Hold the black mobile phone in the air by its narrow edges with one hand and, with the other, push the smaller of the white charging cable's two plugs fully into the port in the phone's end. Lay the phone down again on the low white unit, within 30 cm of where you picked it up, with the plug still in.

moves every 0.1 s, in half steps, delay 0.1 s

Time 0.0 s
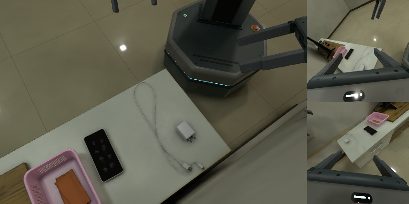C566 R495624389515564425409538515128e437518469 L562604331414551505528539588128e669618377

R501498502 L501498502
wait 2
Re499498491
hold
Re496492483
hold
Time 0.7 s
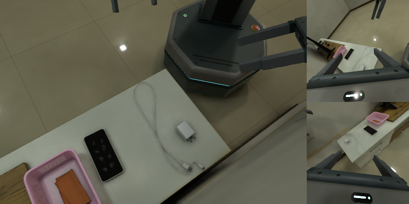C566 R495624389515564425409538515128e437517468 L562604331414551505528539588128e669618377

Re497492481
R501498494500496500476 L493500497501500497460
R498502487500490500500 L476506489499498491460
R493504471500480500500 L453512480499496481460
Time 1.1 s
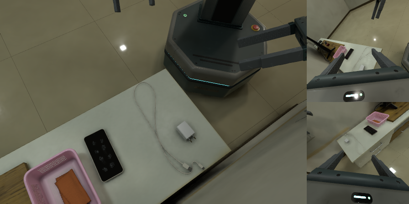C566 R495624389516564425408538513104e436516466 L561604330415552505529538588088e668617376

R486508454499470503500 L434520469497494471460
R481510436499460503500 L425522459495494460460
R477508422501454504500e499516496 L425524452493494454482
R475506411500452507500 L433520446491496451500
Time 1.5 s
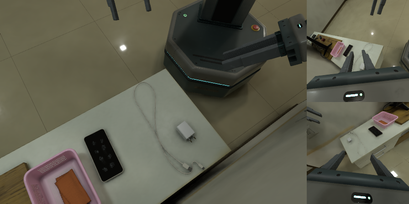C566 R492626380529564429407537495104e436516466 L550608324426567502533534588030e656611365

R472504403502454511500 L445518446490498452500
R471500395502454513500 L456512445487502451500
R467494385501456516500 L468510444487502451500
R464490380502460518500 L477506443485504452500
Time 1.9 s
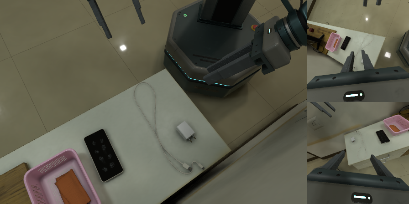C566 R488627363543566439410532472104e437529467 L542611316446584498542529586030e641598353

R463486378503466519500 L486504442486504454500
R467482378504472521500 L491500443485506455500
R470478376506476523500 L499498441483506453500
R472474372507478524500 L503496440483506453500
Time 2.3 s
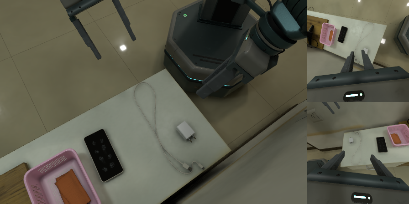C566 R482625344546572448413524457104e440555461 L540612306469595492551524583030e630584345

R473470369508482526500 L510494438482506452500
R475466368509484525500 L514492438482506452500
R476462367509488525500 L518490437481506453500
R476460367510492527500 L522488435481506453500
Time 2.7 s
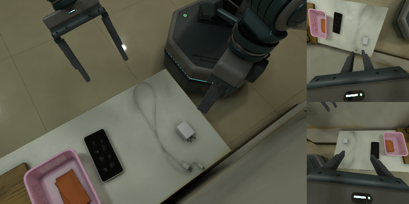C566 R478621323541580456415515449104e445567438 L541612297494599484559516579030e619570341

R478456368512496526500 L526486435481504453500
R478454368513498527500 L529484435481504453500
R479452370515500526500 L532480436479504454500
R479452375515502526500 L536480438480504456500
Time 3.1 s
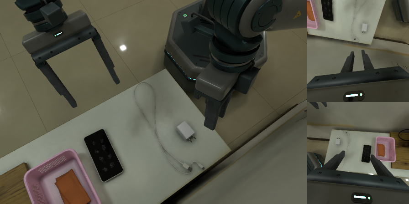C566 R474614302531588463415507448104e453566412 L545610286519595474564508576030e608558341

R482454387514504524500 L535480443481502460500
R485458405512506521500 L533482452484502465500
R490468427511506517500 L526484463487500473500
R493476450508504512500 L519486475490500481500
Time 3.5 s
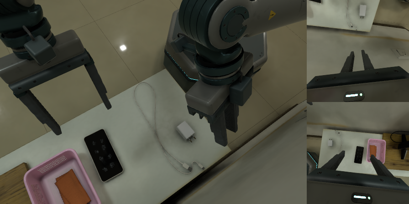C566 R471608286520593469414502450104e462559391 L549608277537587466566501575030e598550344

hold
hold
R501496497
L503496501
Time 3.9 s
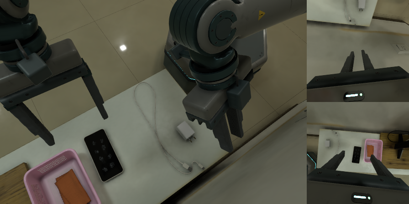C566 R470607282517594471413501451104e465556386 L551607276541584464566500575030e595548346

hold
hold
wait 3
R502496503 L506496506
R505494504 L507496507
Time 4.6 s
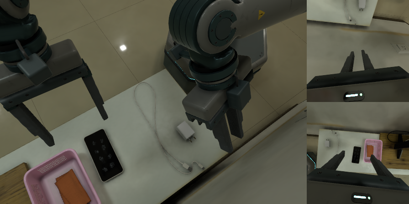C566 R470607282517594471413500451104e465556386 L550607275541584464566500575030e595547346

L507496507
hold
hold
hold
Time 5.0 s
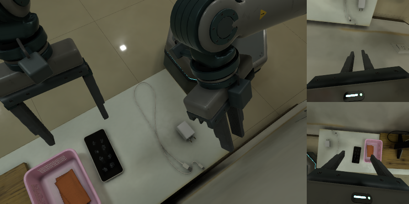C566 R471606282517594471413500451104e464556386 L551607276541584464566500575030e596548345

R501498502
R501500502 L504500502
R501508502e506514494 L504508502e494504502
R501518502e506526494 L504518502e494516502
R501532502e504538495 L504532502e494530502
R503542501e504548495 L504544502e493542504
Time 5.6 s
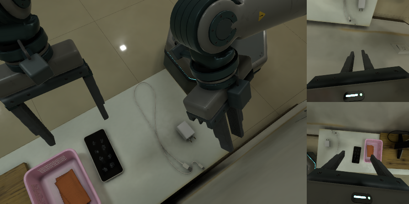C566 R470609282517594471413500451104e465559386 L551608276541584464566500575030e597551345

R503552501e504556495 L502554503e492552506
R503564501e505564497 L503564505e493560507
R501572502e505568497 L503572505e491564508
R501570502e505568497 L504570502e491564508
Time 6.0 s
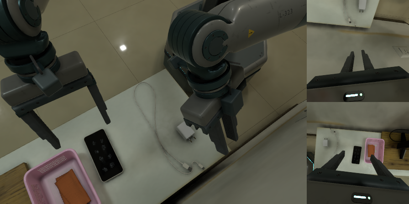C566 R471617282517594471413500451104e465568386 L551617276541584464566500575030e596560345

R502564503e505566497 L504564502e490562507
R502558503e505562497 L504558502e492560506
R502556503e505560497 L502558503e492556506
R501554502e504558495 L502556503e492554506
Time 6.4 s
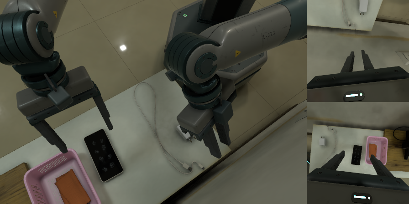C566 R471628282517594471413500451104e465578386 L551628276541584464566500575030e596570345

R503556501e504560495 L504556502e492556506
R503558501e504560495 L504556502e492556506
R503556501e504560495 L504554502e493556504
R501556502e504560495 L502556503e493556504
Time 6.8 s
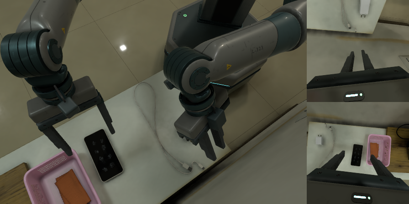C566 R471638282517594471413500451104e465588386 L551637276541584464566500575030e596579345

R501556502e504562495 L502556503e493558504
R501556502e504562495 L502558503e492560506
R501556502e504562495 L504558502e492560506
R501556502e504560495 L503558501e492558506
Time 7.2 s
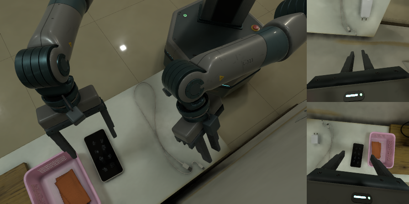C566 R471647282517594471413500451104e465597386 L551647276541584464566500575030e596588345

R501558502e504562495 L503558501e493558504
R501558502e504562495 L501558502e493558504
R501560502e505564497 L502560503e493560504
R503560501e505562497 L502560503e493560504
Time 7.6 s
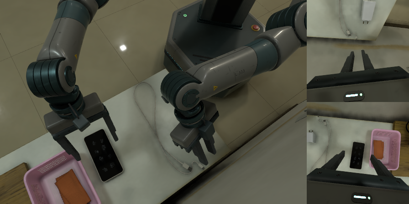C566 R471656282517594471413500451104e465607386 L551656276541584464566500575030e596598345

R503558501e505562497 L504560502e493560504
R503556501e504560495 L504558502e493558504
R501550502e502558496 L504552502e495556503
R501542502e502554496 L502542503e496550501
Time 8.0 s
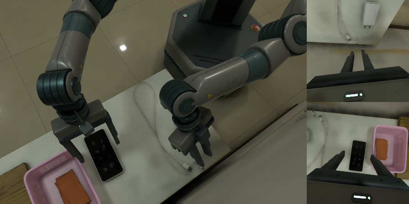C566 R471666282517594471413500451104e465616386 L551666276541584464566500575030e596607345

R501530502e502542496 L501530502e495538503
R501518502 L501518502
hold
hold
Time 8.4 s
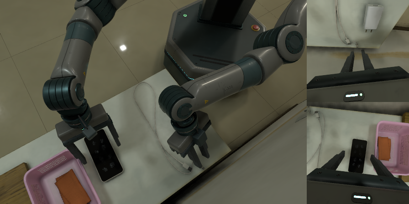C566 R471671282517594471413500451104e465621386 L551671276541584464566500575030e596612345

hold
R502512499 L507512500500502500495
R504524495 L509524496500504500500
R504542492 L514540493500506500500
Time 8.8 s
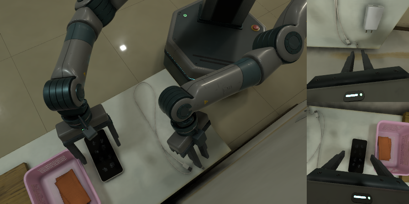C566 R471672282517594471413500451104e465622386 L551672276541584464566500575025e597613345

R504552492 L515548490
R503554493 L513550491500504500500
R504548495 L512546492
R503538498 L508534497
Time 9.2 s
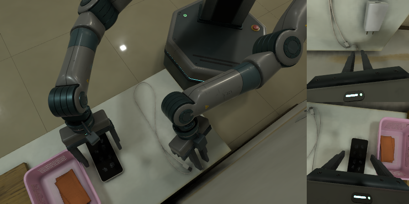C566 R471681281517594471413500451104e467625385 L553680274540584463568500573025e598617346

R503526498 L506524498
R502512499
hold
hold
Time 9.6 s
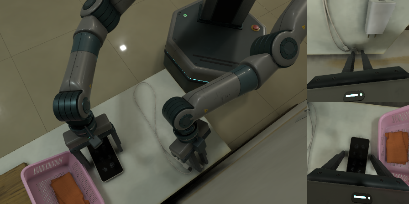C566 R471684280517594471413500451104e468626385 L554683274540584463569500573025e597618346

R501502502500502500460 L501500502500500500475
R501502502500502500460
R501500502500500500460
R501500502500500500460
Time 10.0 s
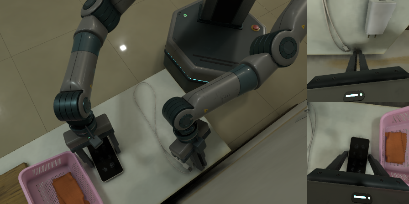C566 R471684280517594470413500451078e468626385 L554683274540584463568500573010e597618347

R501500502500500500490
R501500502500500500490
R501500502500500500490
hold
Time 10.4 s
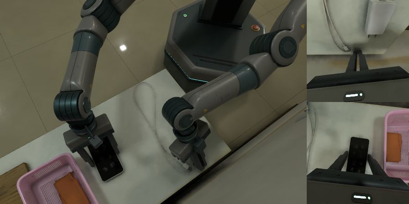C566 R471684280517594470413500451078e468626385 L554683274540584463568500573010e597618347

hold
hold
hold
hold
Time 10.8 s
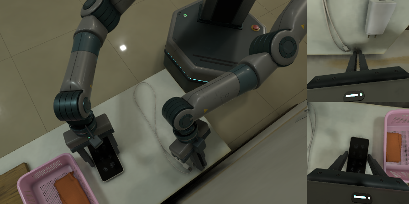C566 R471684280517594470413500451078e468626385 L554683274540584463568500573010e597618347

hold
hold
hold
hold
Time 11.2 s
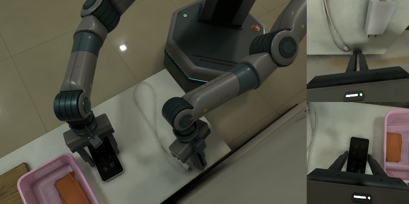C566 R471684280517594470413500451078e468626385 L554683274540584463568500573010e597618347

hold
hold
hold
hold
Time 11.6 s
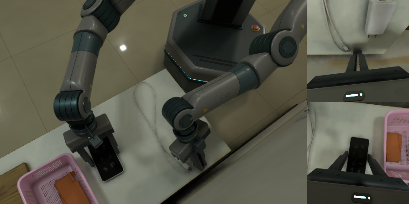C566 R471684280517594470413500451078e468626385 L554683274540584463568500573010e597618347

hold
hold
hold
hold
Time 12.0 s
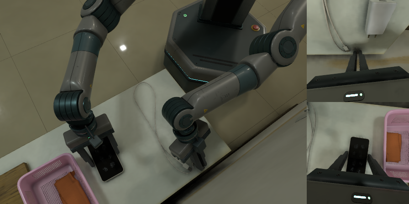C566 R471684280517594470413500451078e468626385 L554683274540584463568500573010e597618347

hold
hold
hold
hold
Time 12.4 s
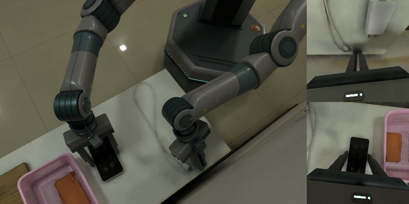C566 R471684280517594470413500451078e468626385 L554683274540584463568500573010e597618347

hold
hold
hold
hold
hold
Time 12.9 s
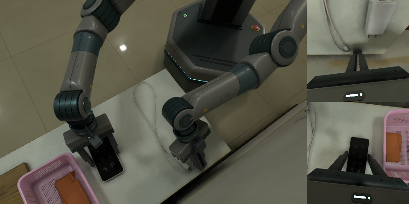C566 R471684280517594470413500451078e468626385 L554683274540584463568500573010e597618347

hold
hold
hold
hold
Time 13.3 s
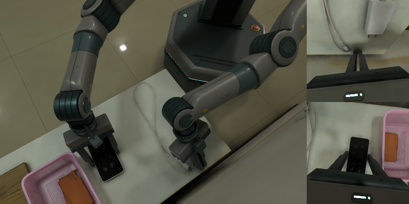C566 R471684280517594470413500451078e468626385 L554683274540584463568500573010e597618347

R501484502 L501486504
R504468502500498500500 L498470508500502500500
R512448507497490499500 L498446518498508497500
R522432512494480502500 L497430531497514492500
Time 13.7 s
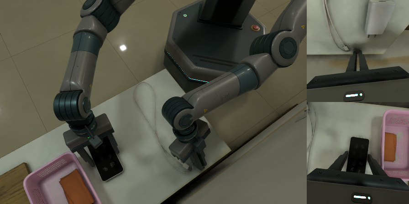C566 R471683280517594471413500451078e467625385 L553682274540584462569500572010e598618345

R533440521491468501500 L498434547496524486500
R542454527488460501500 L499448560494532480500e541516478
R545470532487454499500 L501462567496538476500e538520482
R548476533486450500500 L500468569497540473500e532514486
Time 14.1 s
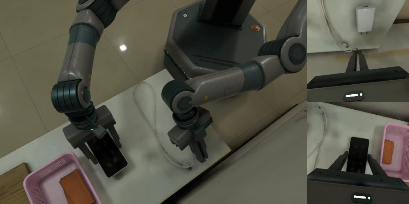C566 R476674283521593469422497437078e463624389 L552672281540579454578497563010e606621341

R549478534486450500500 L500470569499542474500e527498482
R551478533487450502500 L498472569499542474500e522472478
R551480533485450503500 L498474569502542474500e518448473
R550480532485450503500 L498478566504542473500e512436475
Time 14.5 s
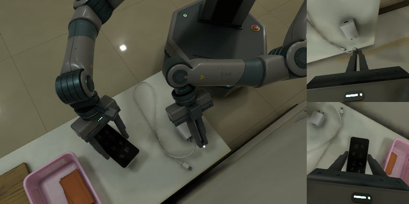C566 R484671288529590469442491419078e461626393 L552668292539573444589486543010e611619338

R549482534482450502500 L498480566505542475500e506438479
R549480534484450501500 L497482564505542475500e504448485
R548480533482450502500 L497482564506542477500e504454488
R548480533483450504500 L494482564508544476500e496446491
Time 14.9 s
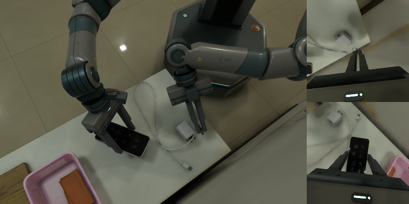C566 R491669293536588470466482408078e459627397 L551665302534569436594473521010e612610335

R548482533482450502500 L494484564509544477500e494440492
R549480534482452502500 L493484562507544478500e491434494
R548480533482452502500 L492486563508544480500e492430496
R548480533482452502500 L493488562508544480500e486426500
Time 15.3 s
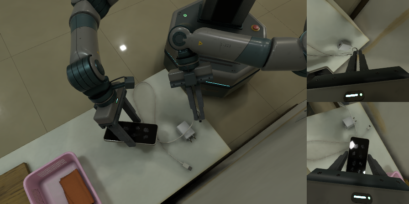C566 R499666298543586472492473404078e457628399 L550662311527567431592461498010e611600333

R548482533482450502500 L492488563508544480500e485422503
R547484534482450502500 L490490562507544481500e483426507
R548482536481452503500 L490490562508546483500e487424509
R548482536481452503500 L490492562509546484500e492438506
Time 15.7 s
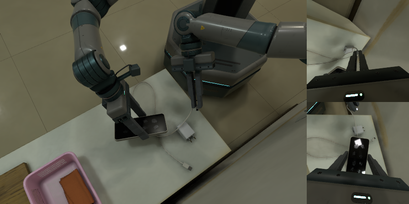C566 R506664303549584476518464409078e457628400 L548661321517568428584452474010e609587334

R548484536479452502500 L490494562507546486500e498452504
R548482533481450501500 L490492562507546486500
R548484533481450501500 L488494561507548488500
R547484534481452501500 L484496556505546489500
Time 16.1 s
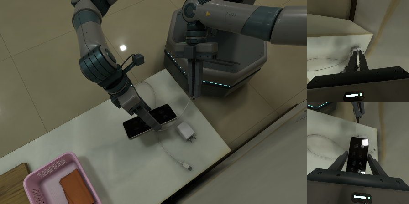C566 R513662309553582481541455421078e457630401 L546660331504570428570447452010e609581334

R543482532483456499500 L474494534504540492500
R538486528486462500500 L463494510504530495500
R529488522489472498500 L460496486503520498500
R522492514490478499500 L465496476e505508497
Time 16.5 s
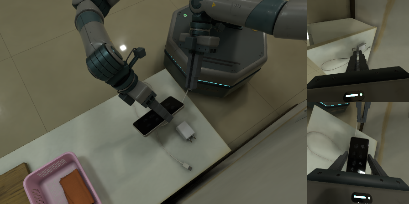C566 R520660313557581486558448437078e458630400 L542659335492572431556446438010e609578334

L477496479e504518495
R506494506 Le502518496
hold
hold
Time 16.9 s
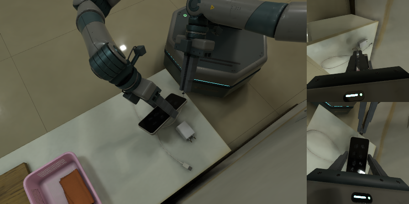C566 R522659315559580488562446443078e458630400 L538659332490572431554446436010e610580334

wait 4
L500498500
R502496499 L499498498
hold
hold
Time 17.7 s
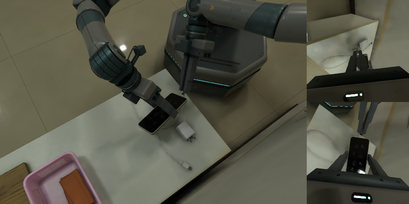C566 R522659315559580488562446443078e458630400 L538659332490572431554446436010e610580334

hold
L501498502
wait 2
L495498496501504497500
L489498491502508496500
L487498487502508496500
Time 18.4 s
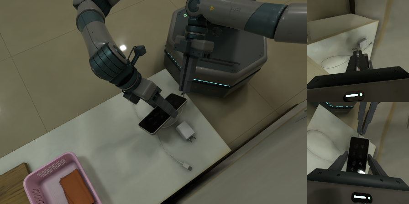C566 R522659315559580488562446443078e458630400 L537659332490572432553446435010e610580334

L487498487
L491498489
L493498493
L495496496
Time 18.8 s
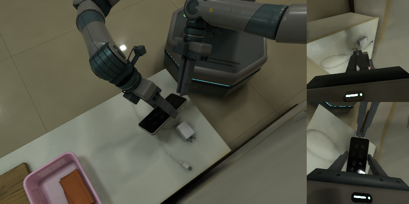C566 R522660314558580488562446443078e458630400 L535659330489573433551446433010e610580334

L494492499
hold
L496492501
L499496498
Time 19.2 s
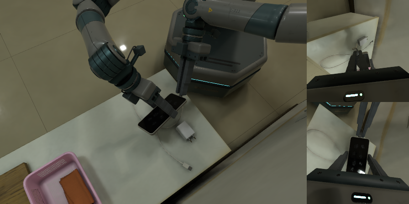C566 R521659314558580488562446443078e458630400 L535659330490574433551446433010e610580334

L501500497498502501500
L502504496
L502504496
L502504496
L502504496
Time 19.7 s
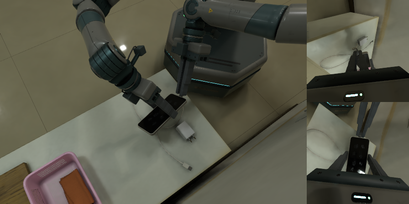C566 R521660314558581487562446443078e458630400 L535659330489573433550446433010e610580334

L502500496
L501494494
L501492494498498501500
L501490494498496504500
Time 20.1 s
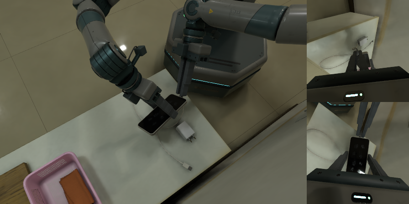C566 R522660314558580487562446443078e458630400 L535660329489573433550446433010e611580333

L500492493494490506500
L498494494493488507500
L494498494491488508500
L491498494489490509500
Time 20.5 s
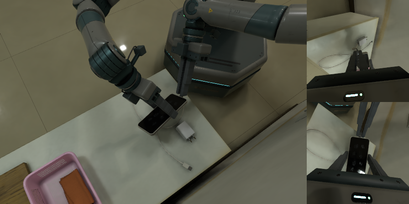C566 R521659314558580487561446443078e458630400 L535659329490572431554446436010e609581334

L489498491491494508500e484506508
Re505508497 L488496486491498508500e493500504
L486494483493502507500
L487494480493504507500
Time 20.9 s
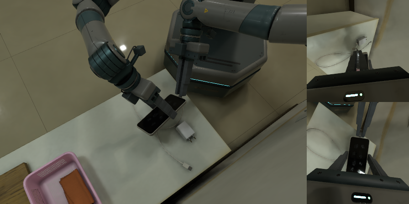C566 R521659313557581486562446443078e458630400 L534659329491569429558445440010e607581335

hold
hold
L490494485
hold
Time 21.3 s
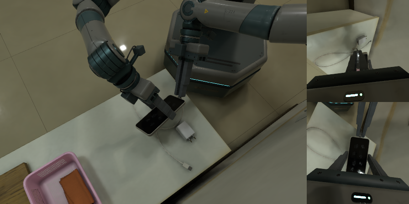C566 R520659313557581485562446443078e458630400 L534659328490569428558445439010e607581335

hold
L498494494498500504500
L504496502500500500500
L509496506503502498500
L510498508504504495500
L510498508506508494500
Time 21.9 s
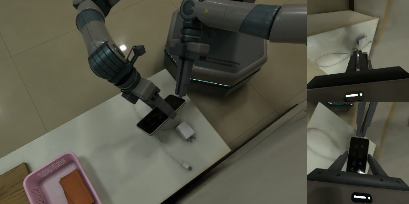C566 R521659314558580486562446443078e458630400 L535659329491570429557446439010e608581335

L509498506506512494500
hold
hold
L504496502
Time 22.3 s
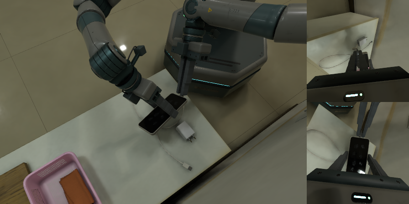C566 R522660315559580488562446443078e458631400 L536659330489572432552446434010e610580334

hold
hold
hold
L499498498
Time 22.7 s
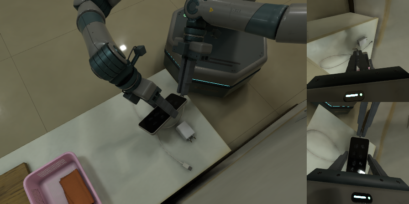C566 R522659315559580488562446443078e458631400 L536659330489573432552446434010e610580334

L495498496
L495496496
L494494499
L497496499
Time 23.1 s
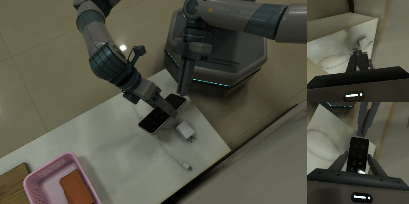C566 R522659314558580488562446443078e458630400 L535659329490573432552446434010e610580334

L499498498
L501502497
L502502496
hold
L502498499
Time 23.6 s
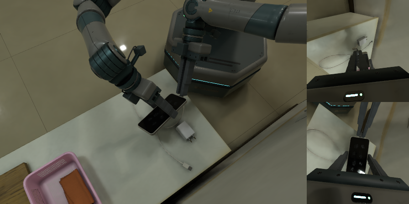C566 R522660314558580487562446443078e458630400 L535659329490573432552446434010e610580334

L501496497
L501494497498498501500
L501494494498494504500
L503494493494490506500
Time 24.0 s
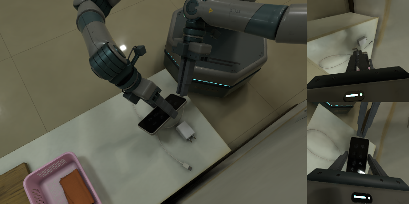C566 R522659314558580487562446443078e458630400 L535659329490573432552446434010e610580334

L501496494493488507500
L499496496491486508500
hold
hold
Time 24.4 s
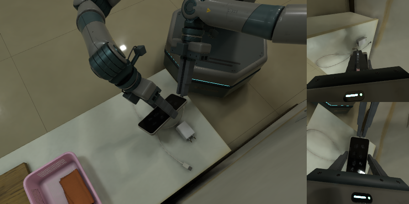C566 R521659314558580487562446443078e458630400 L535659329492570429558446439010e608581335

L499496496497496502500
hold
hold
hold
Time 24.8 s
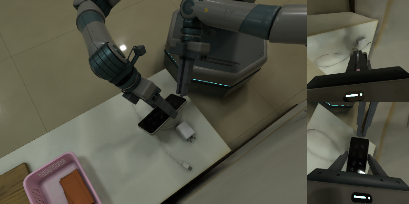C566 R521659314558580487561446443078e458630400 L535659329493570429560446441010e608582335

L497498495495498503500
L492500496493498507500
L489498491
L488498489493500507500e495498503
L487494484494502506500
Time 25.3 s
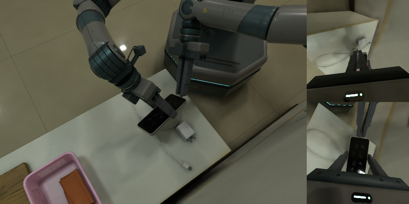C566 R521659314558581487562446443078e458630400 L535659329493568427561446443010e607582335

L486494483493504507500
hold
L490494485
hold
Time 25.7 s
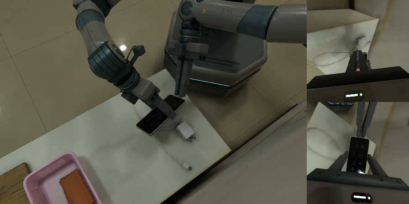C566 R520659313557581485562446443078e458630400 L534659328491567427562446443010e606582336

hold
L490494485
L487494480493504504500
L485492477493504507500
L483492475
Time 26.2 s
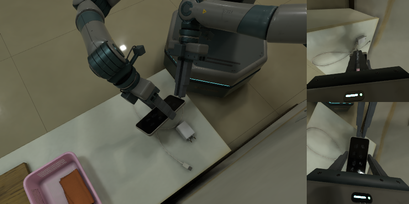C566 R520659313557581485562446443078e458630400 L533659327491567426562446443010e606582336

L485492477493504507500
L487492480
L493494490495502503500
L502496499497500502500
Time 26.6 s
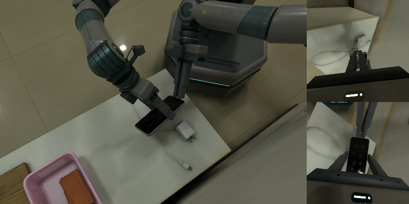C566 R520659313557581484561446443078e458630400 L533659326490567426562446443010e607582336

L506498506500498500500
L509498511502498499500
L511498512502498499500
L509498511501498497500
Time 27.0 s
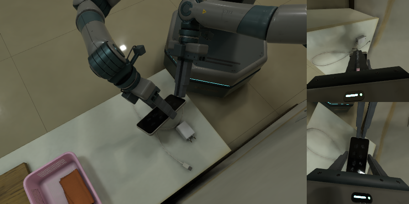C566 R521659314558580486562446443078e458631400 L534659328492568427562446443010e606582336

L507500510
hold
L503498505502500499500
hold
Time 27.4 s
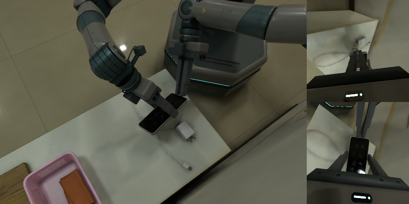C566 R522660315559580488562446443078e458631400 L535659329493568427562445444010e606582336

hold
hold
L502498503500500500510
L502498503500500500508
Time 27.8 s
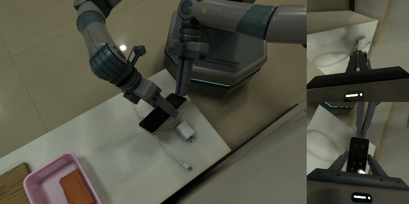C566 R522660315559580488562446443078e459631400 L535659329493568427562446443010e606582336

hold
hold
L503498501
L508500504
L514504507
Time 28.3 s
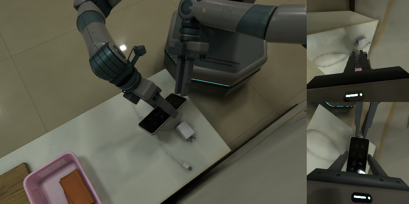C566 R522660315559580488562446443078e458631400 L535659329493568427562446443018e606582336

L520508513
L524510515
L524508515
L522506512
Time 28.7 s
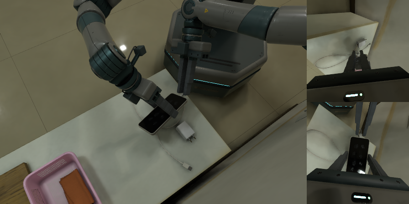C566 R522659315559580488562446443078e458631400 L538661331493568427562446443018e607583335

L514504507
hold
hold
hold
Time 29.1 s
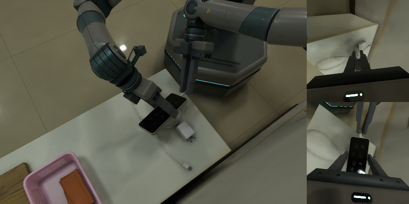C566 R522660315558580488562446443078e458631400 L540661332493568427562446443018e608584335

L502498503502498499483
hold
hold
L502500503500500500500
hold
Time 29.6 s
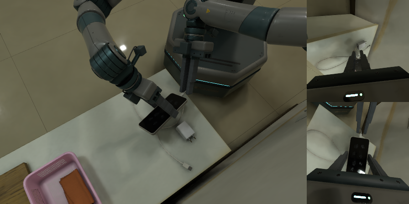C566 R522660315559580488562446443078e458631400 L540661332494568427562446443018e608584335

hold
L503498501
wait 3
L489496483495504503500e502494499
L479494468491506508500e503494498
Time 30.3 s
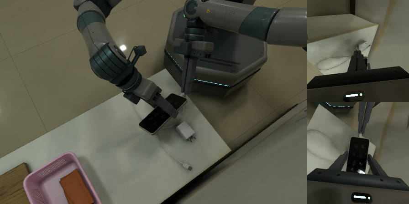C566 R522660314558580487562446443078e458631400 L540662332493568427562446443004e608584335

L475492462489508509500
L476492463491506508500
hold
hold
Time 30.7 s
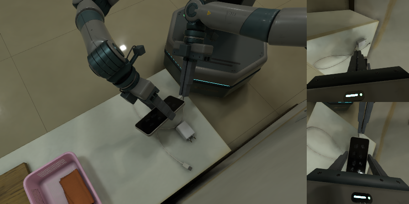C566 R519659312556581483561446443078e458630401 L537662329489566426561446443004e608583334

L495494489497500502500
L503494501498498501500
L508496509502496499500
L511498512502496499500
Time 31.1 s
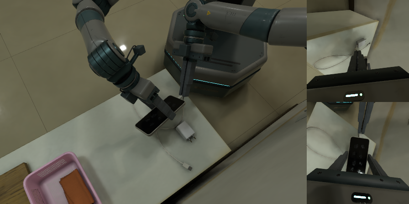C566 R520659313557581485561446443078e458630401 L538661330491567426561445443004e608583334

L511498512503496498500
L511498512
L508498509502498499500
hold
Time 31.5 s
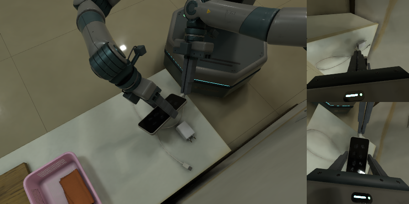C566 R522659315559580488562446443078e458630400 L539661332492568427562446443004e608584335

hold
hold
L504498502502498499526
hold
L501498502
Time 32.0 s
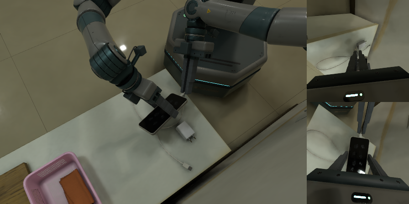C566 R522660315559580488562446443078e458630400 L540661332493568427562446443030e608584334

L501498502500500500500
hold
hold
L500498500
L499498498500500500470
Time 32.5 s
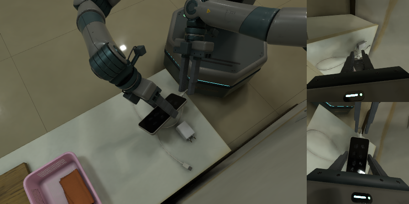C566 R522660315559580488562446443078e458630400 L540662332493569427562446443030e608584335

hold
hold
hold
hold
hold
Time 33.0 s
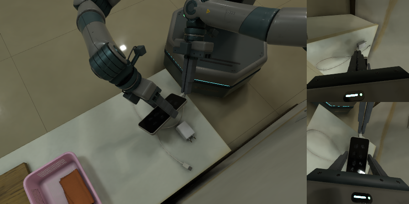C566 R522659314558580488562446443078e458630400 L540662332494569428562446443003e608584335

L496498493497502502500
L491496487495504503500
L487496480493506507500
L485494477493506507500
L482494473493504507500e502494499
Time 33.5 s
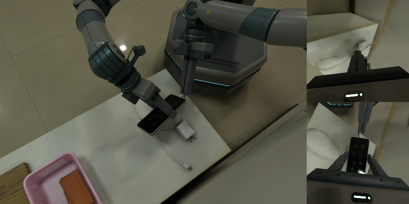C566 R521659313557581486562446443078e458630400 L539662330491567426561446443003e608584334

L482492473493504507500
L482490476
L483490478
L486494478
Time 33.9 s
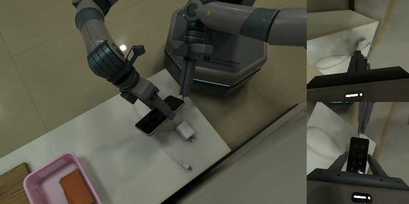C566 R519659313557581484561446443078e458629401 L538661329490566426561446443004e608583334

L487496477494504506500
L487496480
L485494481
L487492480
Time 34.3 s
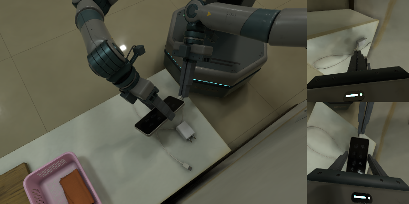C566 R519659312556581483561446443078e458629401 L537662329489566426561446442004e608583334

L488490479
hold
L488492479
hold
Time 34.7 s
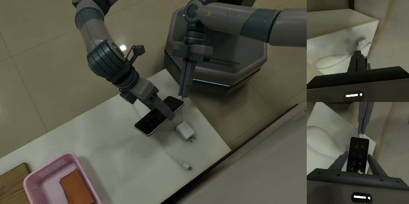C566 R519658312556581483561446442078e458629401 L537662328489566426561446442004e609583334

hold
L486492478493502507500
L483492475
hold
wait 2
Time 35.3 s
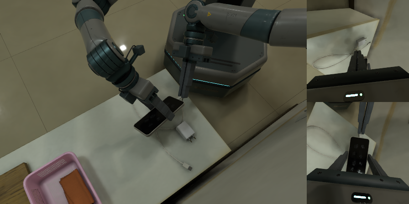C566 R519658312556581482561446442078e458629401 L537662328488566426561446442004e609583334

hold
L491494487495500503500
L499494496497500502500
L505496504500498500500
L508496509502496499500
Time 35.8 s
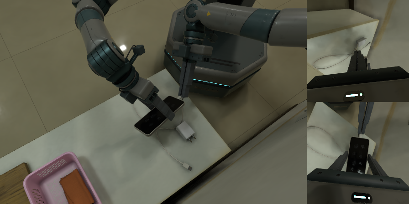C566 R520659313557581484561446443078e458629401 L537661329490566426561446443004e608583334

L511498512503496498500
L510498515504494495500
L508498512
hold
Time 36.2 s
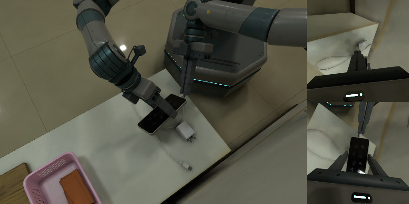C566 R522659314558580487562446443078e458630400 L539662331493568427562446443003e608584335

hold
hold
L502498503
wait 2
L504498502
L504498502500500500527
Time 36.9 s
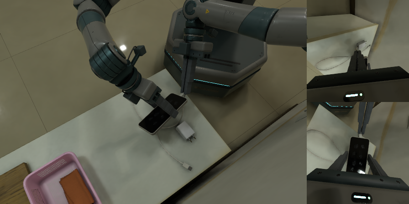C566 R522660315559580488562446443078e459630400 L539662332494568427562445443003e607584335

hold
hold
L501498502
L501496504
L503484515
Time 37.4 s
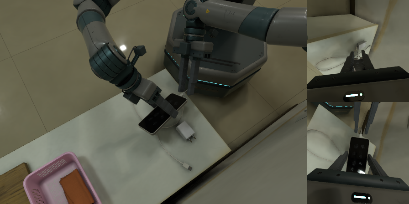C566 R522659315559580488562446443078e459630400 L540662332494569427562445443030e607584335

L504468531
R493500500503500501500 L508444552e487470509
R484502498507500503500 L511426567e478452517
R468508492511502505500 L516418571e475422524
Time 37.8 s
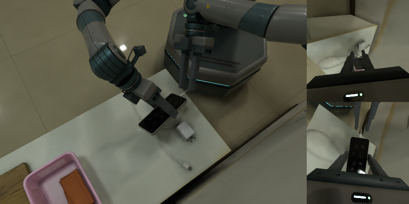C566 R521660314559580488562446443078e459629400 L540657337494569428562446443030e606580336

R451514487516502509500 L517420565e473396532
R433522482520504513500 L517432551e477396534
R418526478525506517500 L514448539e486420526
R408530477527508518500 L510468522
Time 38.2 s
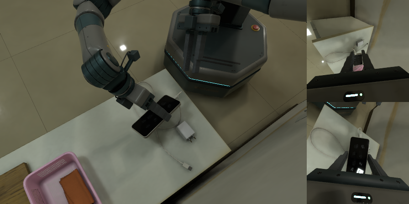C566 R513663312555583495564455438078e460627395 L542645347493568427562446443030e602565341

R404532475528510520500
R404532475527512523500
R402532476525514524500
R402530476527516526500
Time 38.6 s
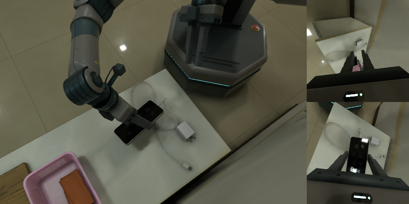C566 R499668308546588506564471428078e464621387 L543642348494569427562445443030e602563342

R402530476525516527500
R408528477522516526500
R416524479518516524500
R430518484514514522500
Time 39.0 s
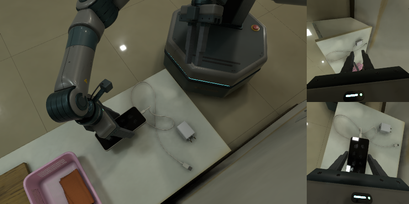C566 R484673304536592515560489420078e470615378 L543642348494569427562445443030e602563342

R446512488511512517500
R467506493
hold
hold
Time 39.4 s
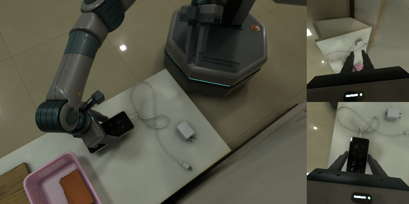C566 R475676302529594518555499417078e474612373 L543642348494569427562445443030e602563342

R500498500501500502500
R501496502
hold
hold
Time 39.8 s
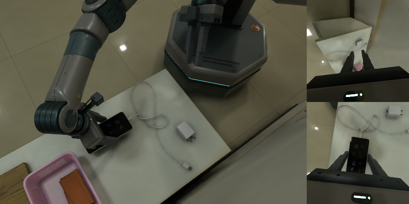C566 R475676302529594519555500417078e475611372 L543642348494569427562445443030e602563342

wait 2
R503508501
R503520501
R501534502
R501536502
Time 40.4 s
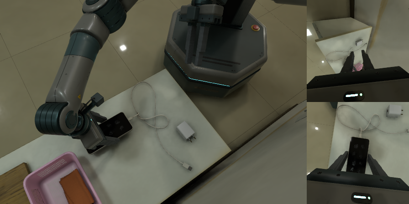C566 R475678302529594519555500417078e476612372 L543642348494569427562445443030e602563342

R499532503
R501522502
R501512502
hold
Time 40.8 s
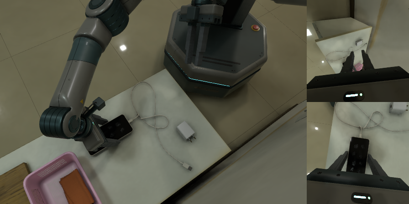C566 R475684302529594519555500417078e477614371 L543642348494569427562445443030e602563342

hold
R501498502498500501500
hold
hold
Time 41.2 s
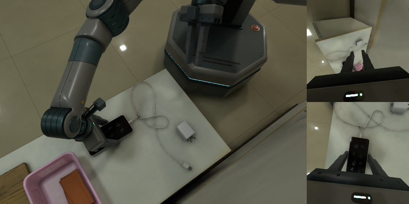C566 R475684302528594519555500417078e477614372 L543642348494569427562445443030e602563342

hold
R502498503500500500525
hold
hold
R501498502
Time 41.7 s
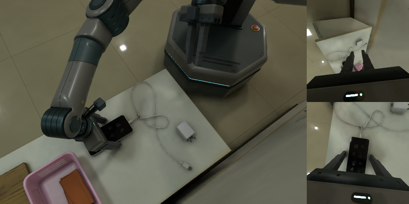C566 R475684302528594519555500417103e477614372 L543642348494569427562445443030e602563342

R501496502
R501484502
R500466500
R496438498
R492416496
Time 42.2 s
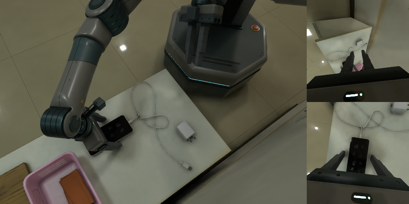C566 R475682302529594519555500417103e476613372 L543642348494569427562445443030e602563342

R488406493
R487408492
R488422493
R492440496
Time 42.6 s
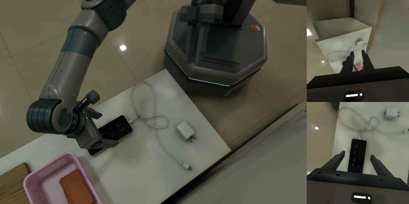C566 R473668301529594519555500417103e476605370 L543642348494568427562445443030e602563342

R496462498
hold
hold
hold
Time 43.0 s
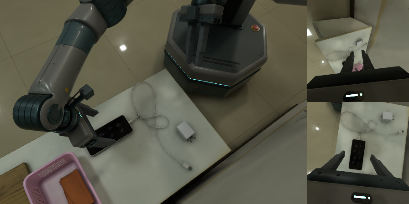C566 R472663300529594519555500417103e476602369 L543642348494568427562445443030e602563342

hold
hold
hold
R502496503
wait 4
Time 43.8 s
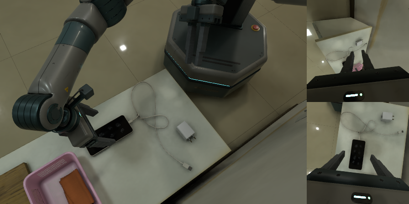C566 R472662300529594519555500417103e476602369 L543642348494569427562445443030e602563342

hold
hold
hold
hold
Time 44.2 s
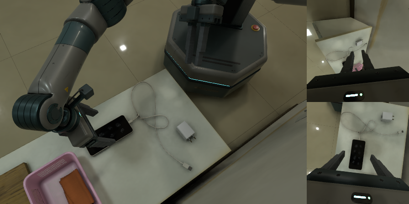C566 R472662300529594519555500417103e476602369 L543642348494569427562445443030e602563342

hold
hold
hold
hold
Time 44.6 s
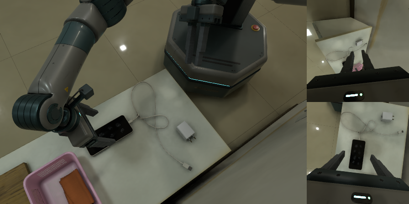C566 R472662300529594519555500417103e476602369 L543642348494569427562445443030e602563342

done
